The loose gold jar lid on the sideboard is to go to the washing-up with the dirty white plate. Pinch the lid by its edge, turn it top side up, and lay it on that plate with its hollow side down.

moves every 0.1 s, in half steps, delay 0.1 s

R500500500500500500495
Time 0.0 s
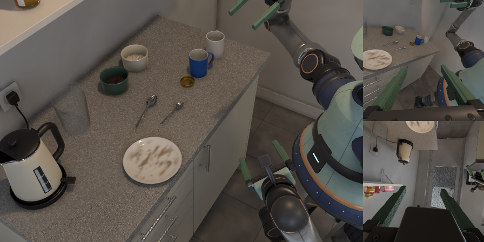C546 R541649490428534439566503425080e584694557 L545686399494538592587456524080e588717318

R489510494500504500500
R473524485499510498490
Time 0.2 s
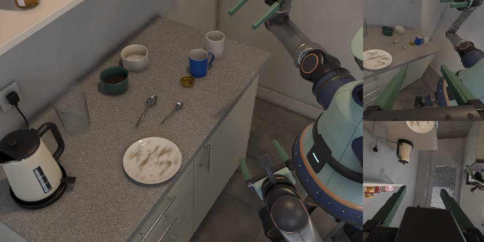C546 R540650490428534440565504424075e584694557 L545686399494538592587456524080e588717318

R452540482498522494500
R436554491498536490495
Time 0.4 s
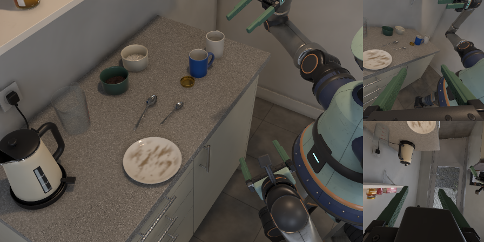C546 R535654488424535445559502419070e584695557 L545686399494538592587456524080e588717318

R423556507497546488500
R417552524497548488495
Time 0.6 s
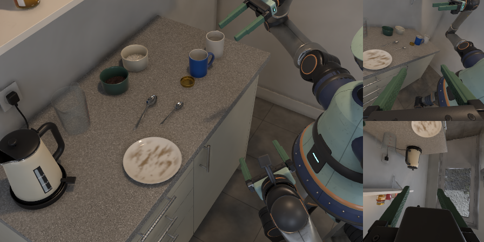C546 R527660488418539458545499410065e584693557 L545686399494538592587456524080e588717318

R416552538498548490500
R417556546498546490494
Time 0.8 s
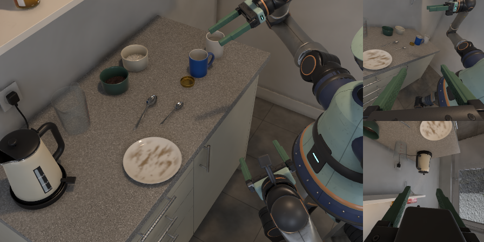C546 R518666492413542473528497404060e586690557 L545686399494538592587456524080e588717318

R425562549496542491500
R434570550497540493495
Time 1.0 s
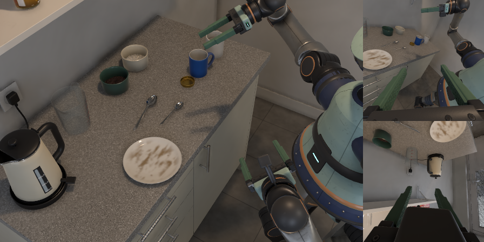C546 R509673497412545486513495401054e586689557 L545686399494538592587456524080e588717318

R443578551499538492500
R451582551499536492495
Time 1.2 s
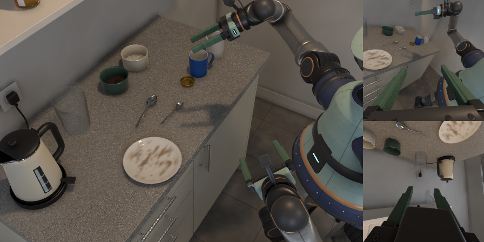C546 R503681502412548498498494400049e586689557 L545686399494538592587456524080e588717318

R462588551497536493500
R471596552497536493495
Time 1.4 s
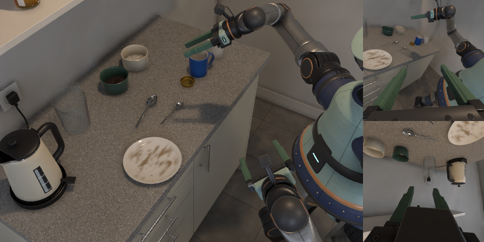C546 R498693509415551512482493402040e585690557 L545686399494538592587456524080e588717318

R484598552499536492500
R495598552498536490495
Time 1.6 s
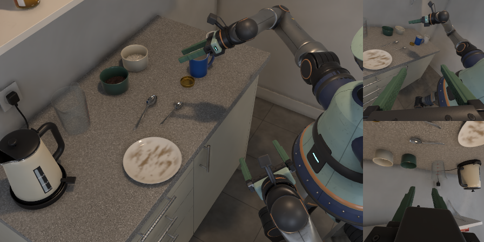C546 R496701513418553520472493404038e585691557 L545686399494538592587456524080e588717318

R507596551498538490500
R519594553499538492495
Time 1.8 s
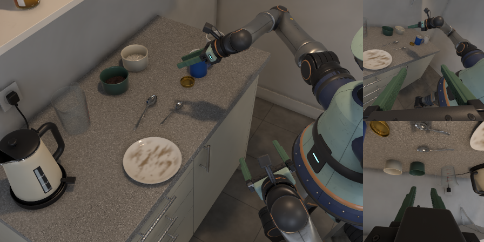C546 R496712519423556531459493409033e585690557 L545686399494538592587456524080e588717318

R526594556498540490500e495482498
R529592557497542488500e486446493
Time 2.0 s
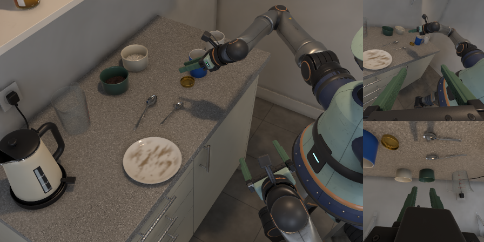C546 R500725527433560544442495418028e584690557 L545686399494538592587456524080e588717318

R522586560497544488500
R509584561497546488500
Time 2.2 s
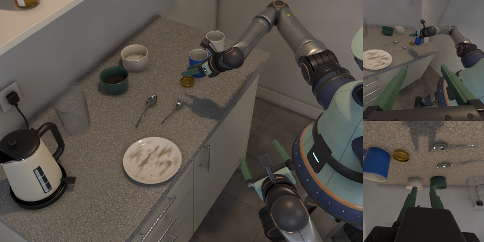C546 R502732531440562551433496426028e581682555 L545686399494538592587456524080e587717318

R497580557498542490500
R493574548497534493500
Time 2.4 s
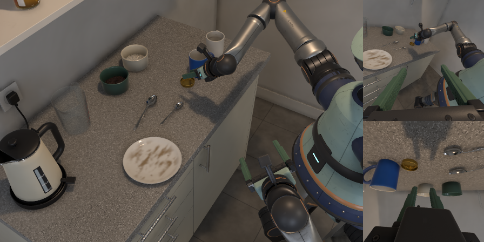C546 R501740538452564560422499438028e574674551 L545686399494538592587456524080e587717318

R493560537498522494500
R495548526499512496500
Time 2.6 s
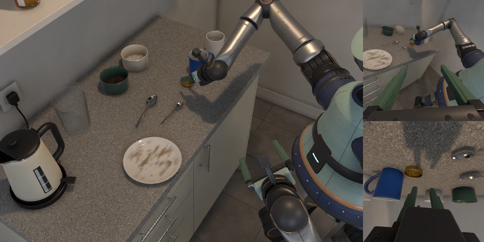C546 R500747542459565563416500445028e569673548 L545686399494538592587456524080e587717318

R496530512
R498512505
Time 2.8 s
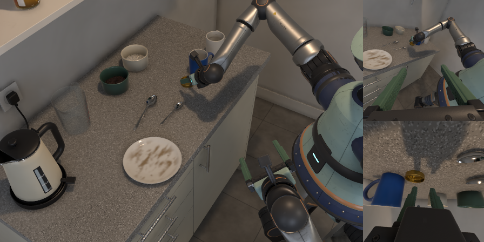C546 R500751544460566564415500447028e567674547 L545686399494538592587456524080e587717318

hold
hold
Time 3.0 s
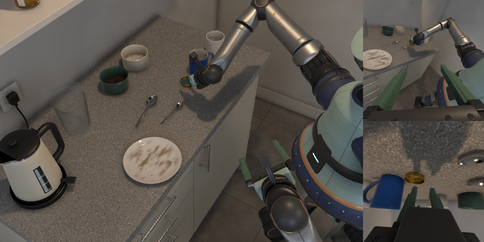C546 R500751544460566564415500447028e568674547 L545686399494538592587456524080e587717318

R498502501
R491514514
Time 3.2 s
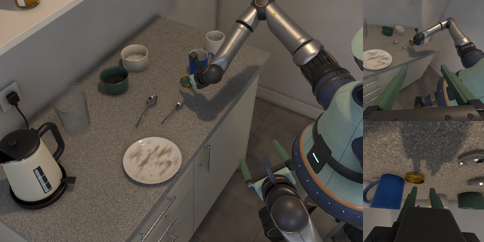C546 R500751544460566564415500447028e568674547 L545686399494538592587456524080e587717318

R481524529
R479532534
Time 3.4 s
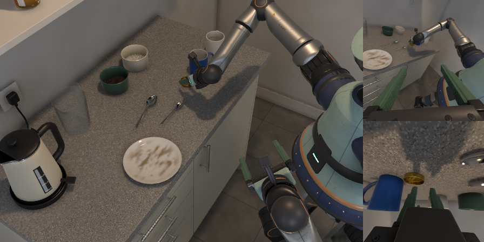C546 R498754547460566564415500447028e567675547 L545686399494538592587456524080e587717318

R479532528
R486528519
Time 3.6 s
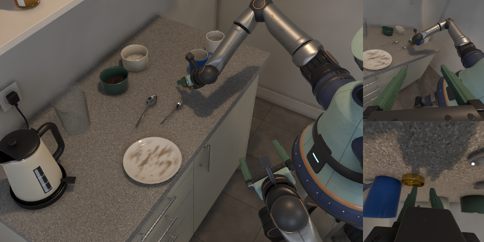C546 R495758550460566564415500447028e565676546 L545686399494538592587456524080e587717318

R493520509499500503500
R500512504
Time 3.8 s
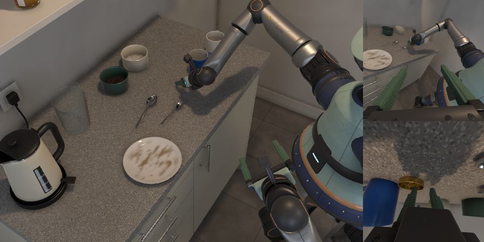C546 R494760552460566564415500447028e564677546 L545686399494538592587456524080e587717318

R501504502500500500500
hold
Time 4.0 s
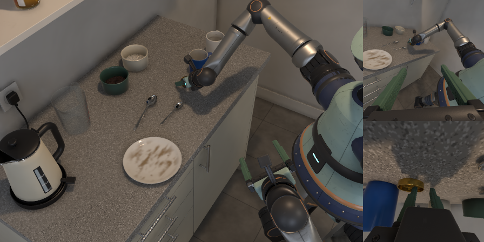C546 R494760552460566564415500447028e564677546 L545686399494538592587456524080e587717318

R499500498500500500472
hold
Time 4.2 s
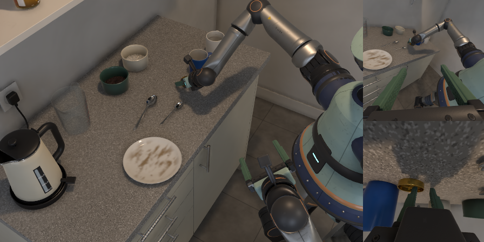C546 R494760552460566564415500447023e564677546 L545686399494538592587456524080e587717318

R500500500
hold
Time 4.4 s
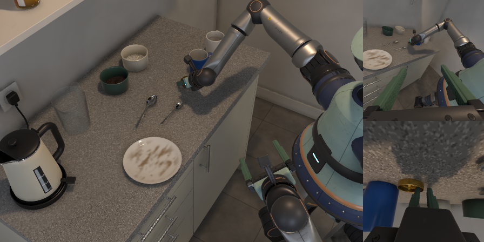C546 R494760552460566564415500447005e564677546 L545686399494538592587456524080e587717318

hold
hold
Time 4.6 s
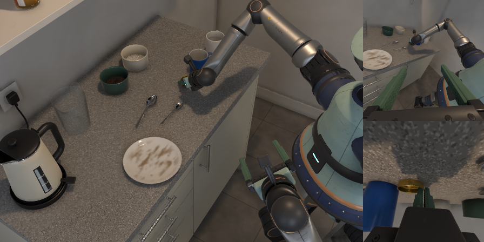C546 R494760552460566564415500447002e564677546 L545686399494538592587456524080e587717318

hold
hold
R500476496498500501500 L489504511501498497500
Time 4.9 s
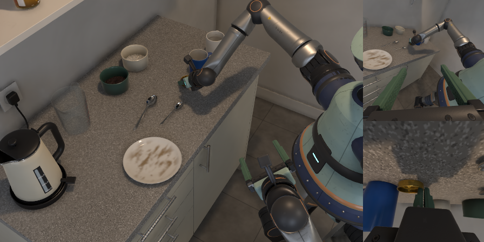C546 R494760552460566564415500447002e564677546 L545686399494538592587456524080e587717318

R498452490492502501500 L477510524502494493500
R496436474477508501500 L465514537503488486500
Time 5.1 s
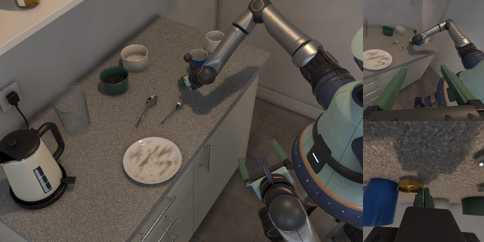C546 R494755551460567562415498447002e567676548 L543687402493537592585454525080e586717320

R494432457462512502500 L456516545507482480500
R493442445454516503500 L452518547508480477500
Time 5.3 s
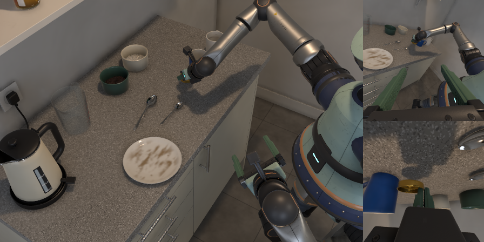C546 R494748546462575554413490452002e572675550 L538689407490536593580447529080e584718322

R492458441452516504500 L451520545506480478500
R488466438450516505500 L449520544505482479500
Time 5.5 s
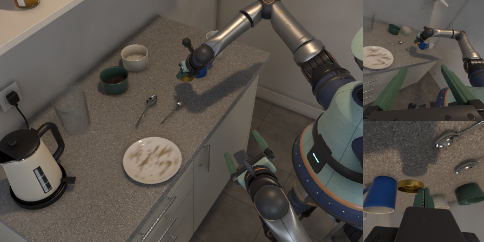C546 R493743540464583542410481460002e574675551 L533691412486535593572440534080e582719324

R489470433448516505500 L449520546505482479500
R489474429449516503500 L449520544506482478500
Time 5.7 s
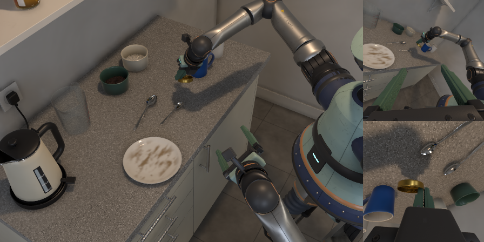C546 R492740533464589528409472470002e575675551 L527693417483535592565434537080e579719327

R487474423449516503500 L449522544507482480500
R485476420450518505500 L450522543507482480500
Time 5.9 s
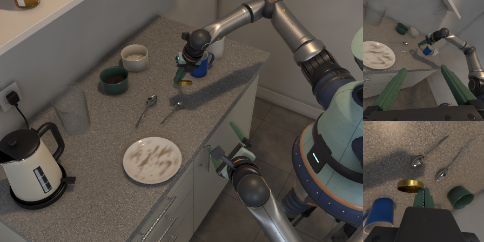C546 R490737524464593512407467482002e574675551 L521696421480534592557428539080e576719330

R487476417448516505500 L450522543505480479500
R486476415448516505500 L450522543505480479500
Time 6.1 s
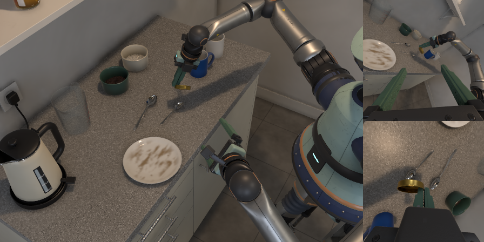C546 R489734515463593497407463494002e574675551 L516698426476534591548423542080e574719334

R486478415448516503500 L449522544506482478500
R485478413449516503500 L450522541506482478500
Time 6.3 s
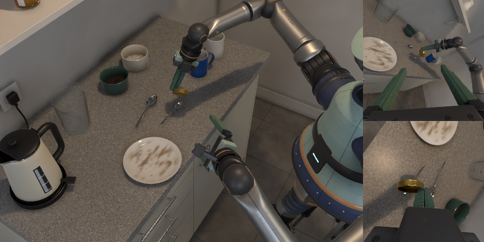C546 R487732506461590482408461507002e574675551 L511700431473534590538418543080e571719337

R483476414450516505500e496512501 L450522541506480478500
R484474416448516505500e497518503 L452522543506478478500
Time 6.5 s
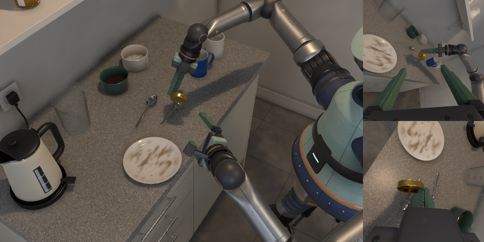C546 R486729497458585468409463520002e573675551 L505703435469535589529414543080e569718341

R484474416448516505500e496514501 L453524544506478476500
R483472419448516505500e496510500 L454524542508478476500
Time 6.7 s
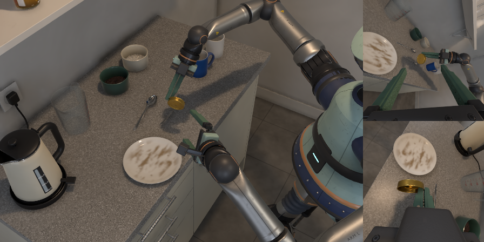C546 R484727488454577455412466532002e573677551 L500706440465536587517412543080e567718346

R484470420450516505500e496510500 L457522538508478476500
R488470432454514503500 L463520536506480478500
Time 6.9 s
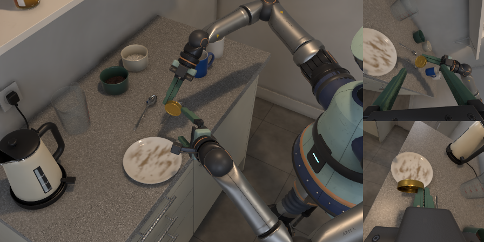C546 R482723479450566445415472544002e572678551 L495708445462537585505409542080e565717350

R489472444461512505500 L470518533506484483500
R491476454471510503500 L479516528504490488500
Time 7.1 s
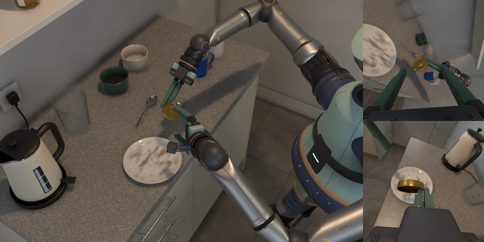C546 R481720473446557438417478551002e571678551 L492710448459538583496408540080e563717354

R493480462481506501500 L485512521502494493500
R497490477492502501500 L492506512
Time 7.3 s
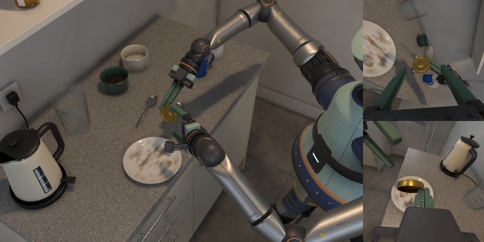C546 R480718468444551435419482555002e570677550 L490712451458538582492408539080e563717357

L497502503
hold
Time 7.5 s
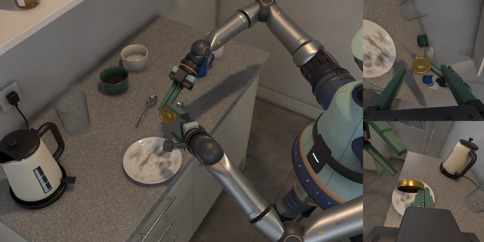C546 R480718467444551435419482555002e570677549 L490712451458538582492408539080e562716357

hold
L492512518500496500496
L486524536502494499500
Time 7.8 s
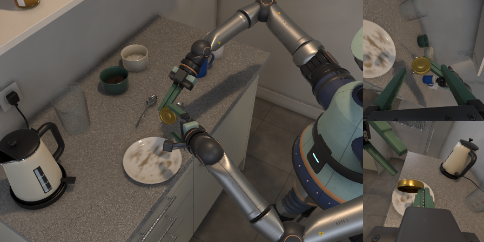C546 R480718467444551435419482555002e570677549 L489712452458538582492408539080e562717358

L483528543501494497500
L481526540501494497500
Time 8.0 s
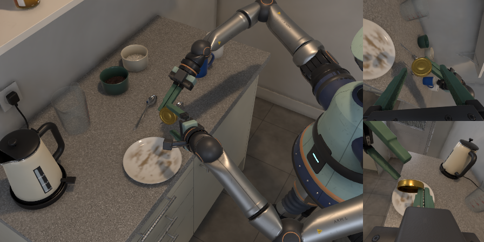C546 R480718467444551435419482555002e570677549 L488715456456538581491408538076e562717362

L486518529
L490512519
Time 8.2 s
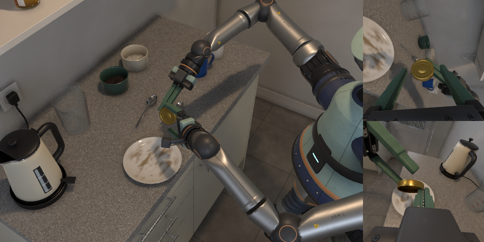C546 R480718467444551435419482555002e570677549 L486718460455538581489408538076e561717366

L495506509500498500500
hold
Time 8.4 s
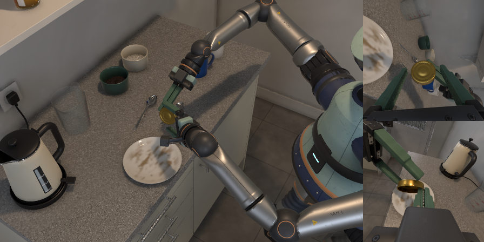C546 R480718467444551435419482555002e570677549 L485719462455538581489408538076e561717367

hold
L500500500500500500474
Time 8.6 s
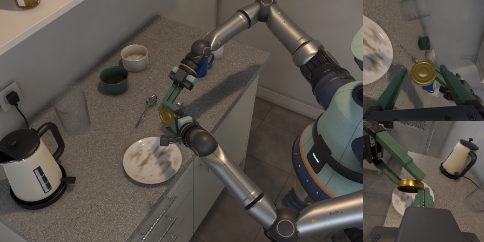C546 R480718467444551435419482555002e570677549 L485719462454538580489408537076e561717367

hold
hold
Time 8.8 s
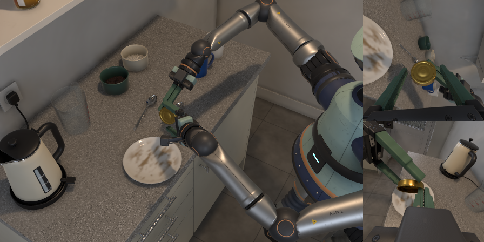C546 R480718467444551435419482555002e570677549 L485719462454538580489408538071e561717367

hold
hold
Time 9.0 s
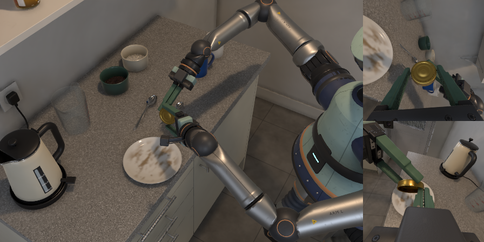C546 R480718467444551435419482555002e570677549 L485719462454538580489408538061e561717367

hold
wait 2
R500500500500500500517
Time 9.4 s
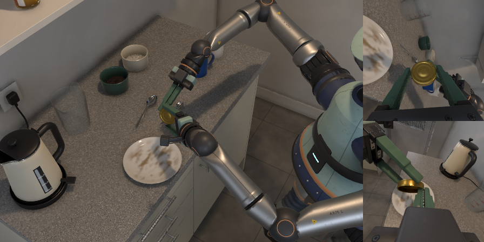C546 R480718467444551435419482555002e570677550 L485719462454538580489408538060e561717367

hold
hold
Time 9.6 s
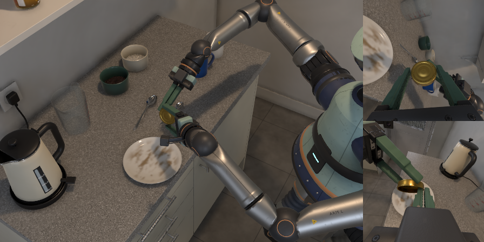C546 R480718467444551435419482555012e570677550 L485719462454538580489408538060e561717367

hold
R507492508
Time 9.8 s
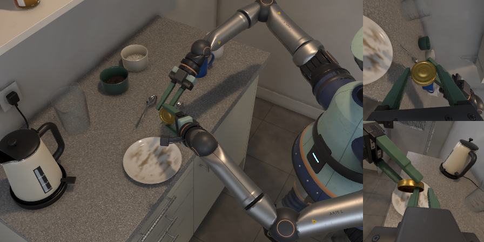C546 R480718467444551435419482555019e570677550 L485719462454538580489408537060e561717367

R520482522
R533470539 L496502495495500504500
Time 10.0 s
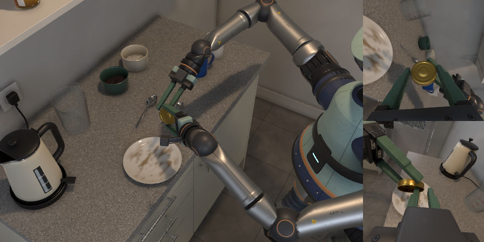C546 R481716469444551435419482555019e573679551 L485719462454538580489408537060e561717367

R544458551 L489506487487504511500
R544460551 L484512481475506518500
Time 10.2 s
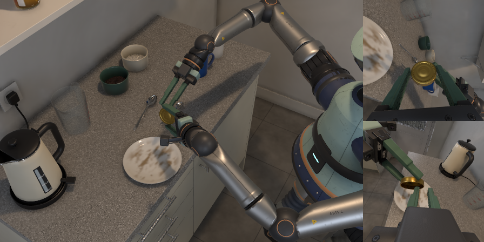C546 R485713474444551435419482556019e579684555 L484719461454539580491409540060e561716367

R536468542 L481522479465510527500
R524480527 L480532482459510531500
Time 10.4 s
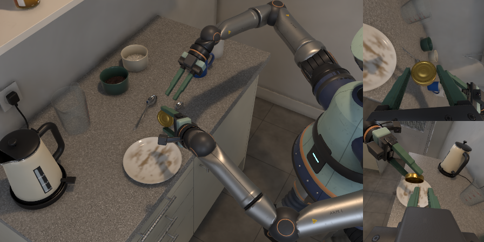C546 R490709479444551435419482556019e584689557 L482721459453544577499413549060e560714366

L477538485458512534500
L478544487458512534500
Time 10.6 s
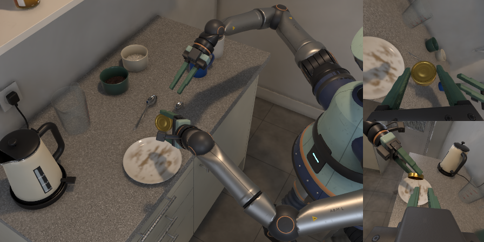C546 R492707481444551435419482556019e585691557 L480724457450549571512422562060e559712367

R500500500 L478550487459510531500
L476554488459510531500
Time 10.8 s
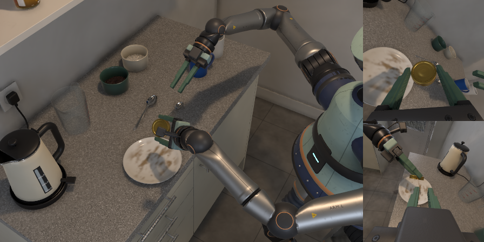C546 R492707481444551435419482555019e585691557 L478729456447554566524435572060e559711368

L477556490458512534500
L480556493458512534500
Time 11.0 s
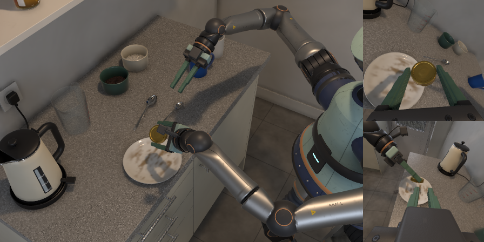C546 R492707481444551435419482555019e585691557 L475735455443557559534451580060e559710369

L480558493459510531500
L483558494462510530500
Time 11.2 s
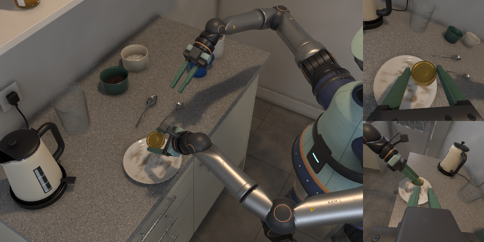C546 R492707481444551435419482555019e585691557 L473742454439559553543469585060e559711371

L485558495465508527500
L490554497474506521500
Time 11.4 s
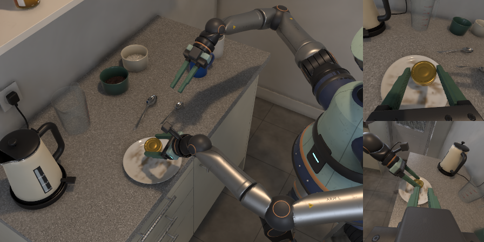C546 R492707481444551435419482555019e585691557 L471748453434559547549486586060e559712373

L493546498484504513500
L497534499491502506500
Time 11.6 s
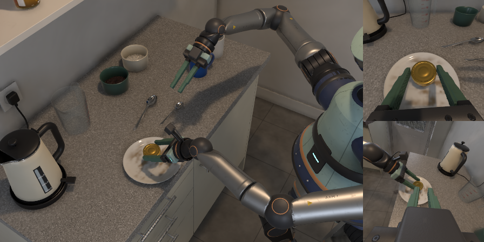C546 R492707481444551435419482555019e585691557 L470753453431558543551497586060e560714375

hold
hold
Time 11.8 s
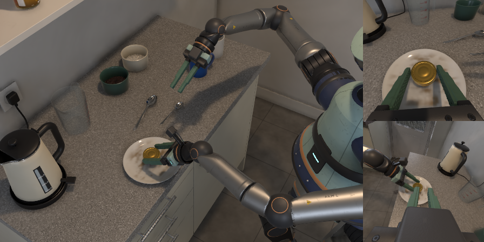C546 R492707481444551435419482555019e585691557 L470757453430558542552500585060e560714376

L500500500
hold
L500502500
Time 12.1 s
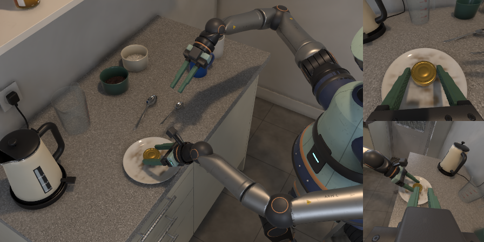C546 R492707481444551435419482555019e585691557 L470757453430558542552500586060e560714376

L500506500
L500512500
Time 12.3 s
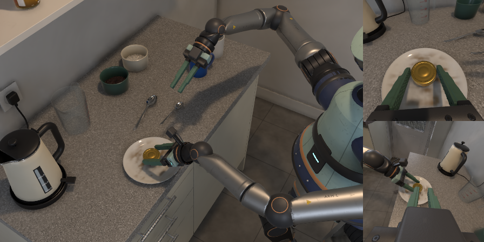C546 R492707481444551435419482555019e585691557 L470757453430558542552500586060e560715376

L500512500
L500512500
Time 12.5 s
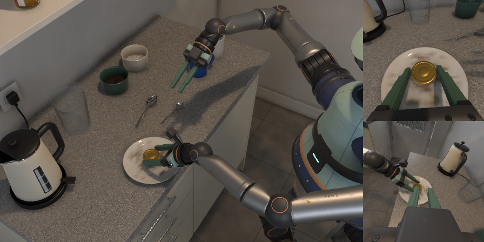C546 R492707481444551435419482555019e585691557 L470758453430558542552500586060e560715376

L500512500
L500512500
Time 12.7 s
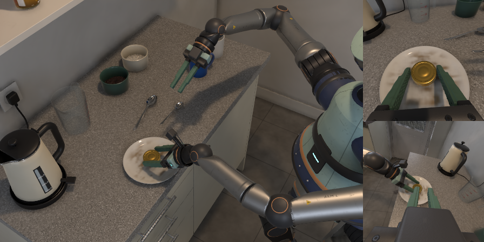C546 R492707481444551435419482555019e585691557 L470760453430558542552500586060e561716377

L500510500
L500510500
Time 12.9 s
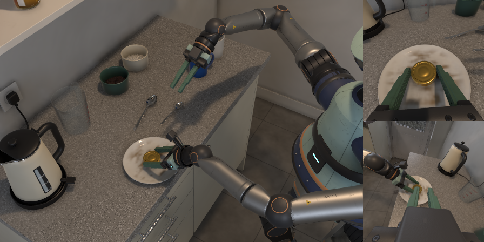C546 R492707481444551435419482555019e585691557 L470761453430558542552500586060e561716377

L500512500
L500500500
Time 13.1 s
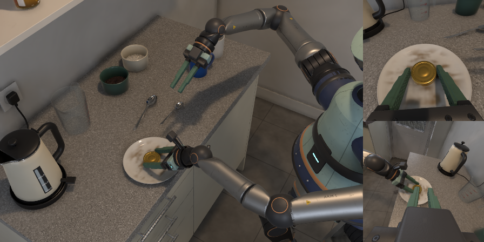C546 R492707481444551435419482555019e585691557 L469761453430558542552500586060e561717377

hold
hold
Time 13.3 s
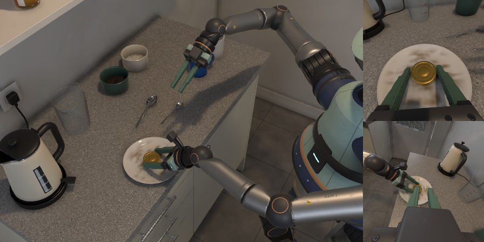C546 R492707481444551435419482555019e585691557 L469761453430558542552500586060e561717377

hold
hold
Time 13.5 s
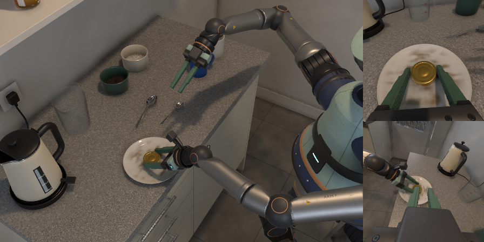C546 R492707481444551435419482555019e585691557 L470761453430558542552500586060e561717377

hold
L500500500500500500514
hold
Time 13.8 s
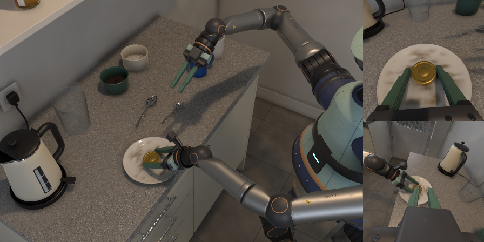C546 R492707481444551435419482555019e585691557 L470761453430558542552500586061e561717377

hold
hold
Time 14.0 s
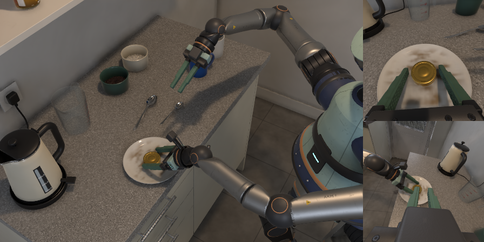C546 R492707481444551435419482555019e585691557 L470761453430558542552500586074e561717377

L502496499500500500506
L510478494
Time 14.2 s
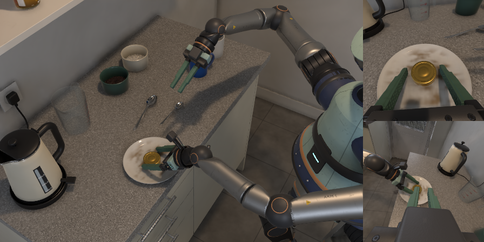C546 R492707481444551435419482555019e585691557 L470761453430558542552500586078e561717377

L519456488
L529434482
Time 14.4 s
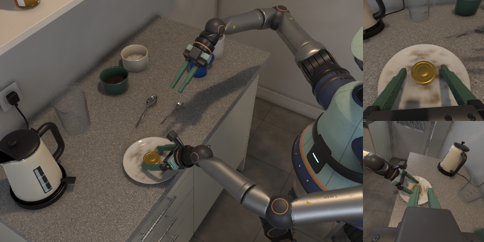C546 R492707481444551434419482555019e585691557 L471758452430558542552500586080e560715373

L536422477
L532430479
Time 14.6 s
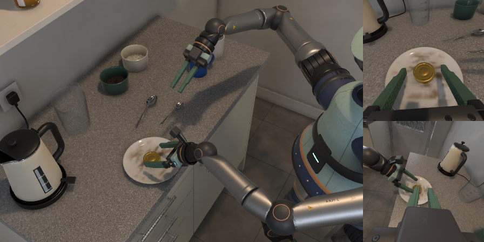C546 R492707481444551434419482555019e585691557 L475750450430558542552500586080e560713366

L526444483
L514470492
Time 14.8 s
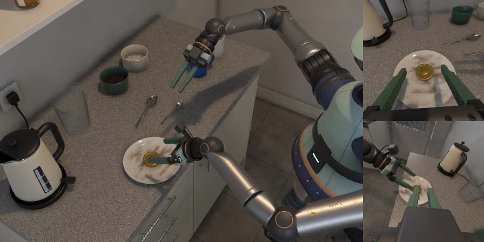C546 R492707481444551434419482555019e585691557 L478743447430558542552500586080e560711363

hold
L501500502
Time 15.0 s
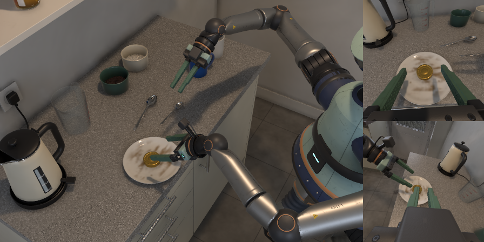C546 R492707481444551434419482555019e585691557 L479741447430558542552500586080e560710362

hold
hold
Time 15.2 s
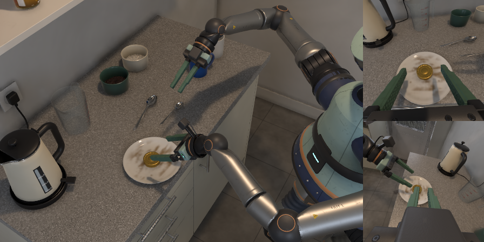C546 R492707481444551435419482555019e585691557 L479741447430558542552500586080e560710362

L500500500
hold
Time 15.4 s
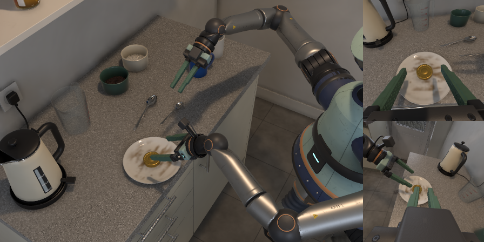C546 R492707481444551435419482555019e585691557 L479741447430558542552500586080e560710362

hold
hold
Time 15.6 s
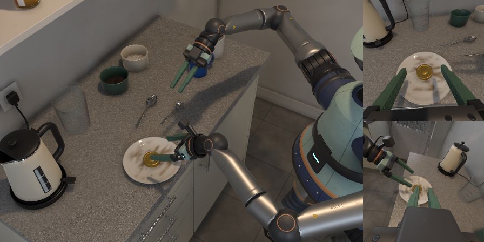C546 R492707481444551435419482555019e585691557 L479741447430558542552500586080e560710362

hold
hold
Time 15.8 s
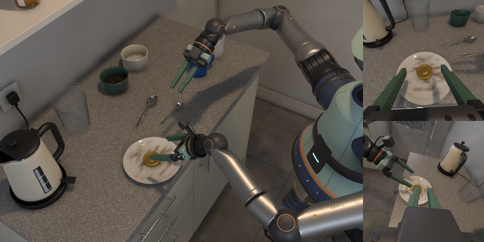C546 R492707481444551435419482555019e585691557 L479741447430558542552500586080e560710362

done
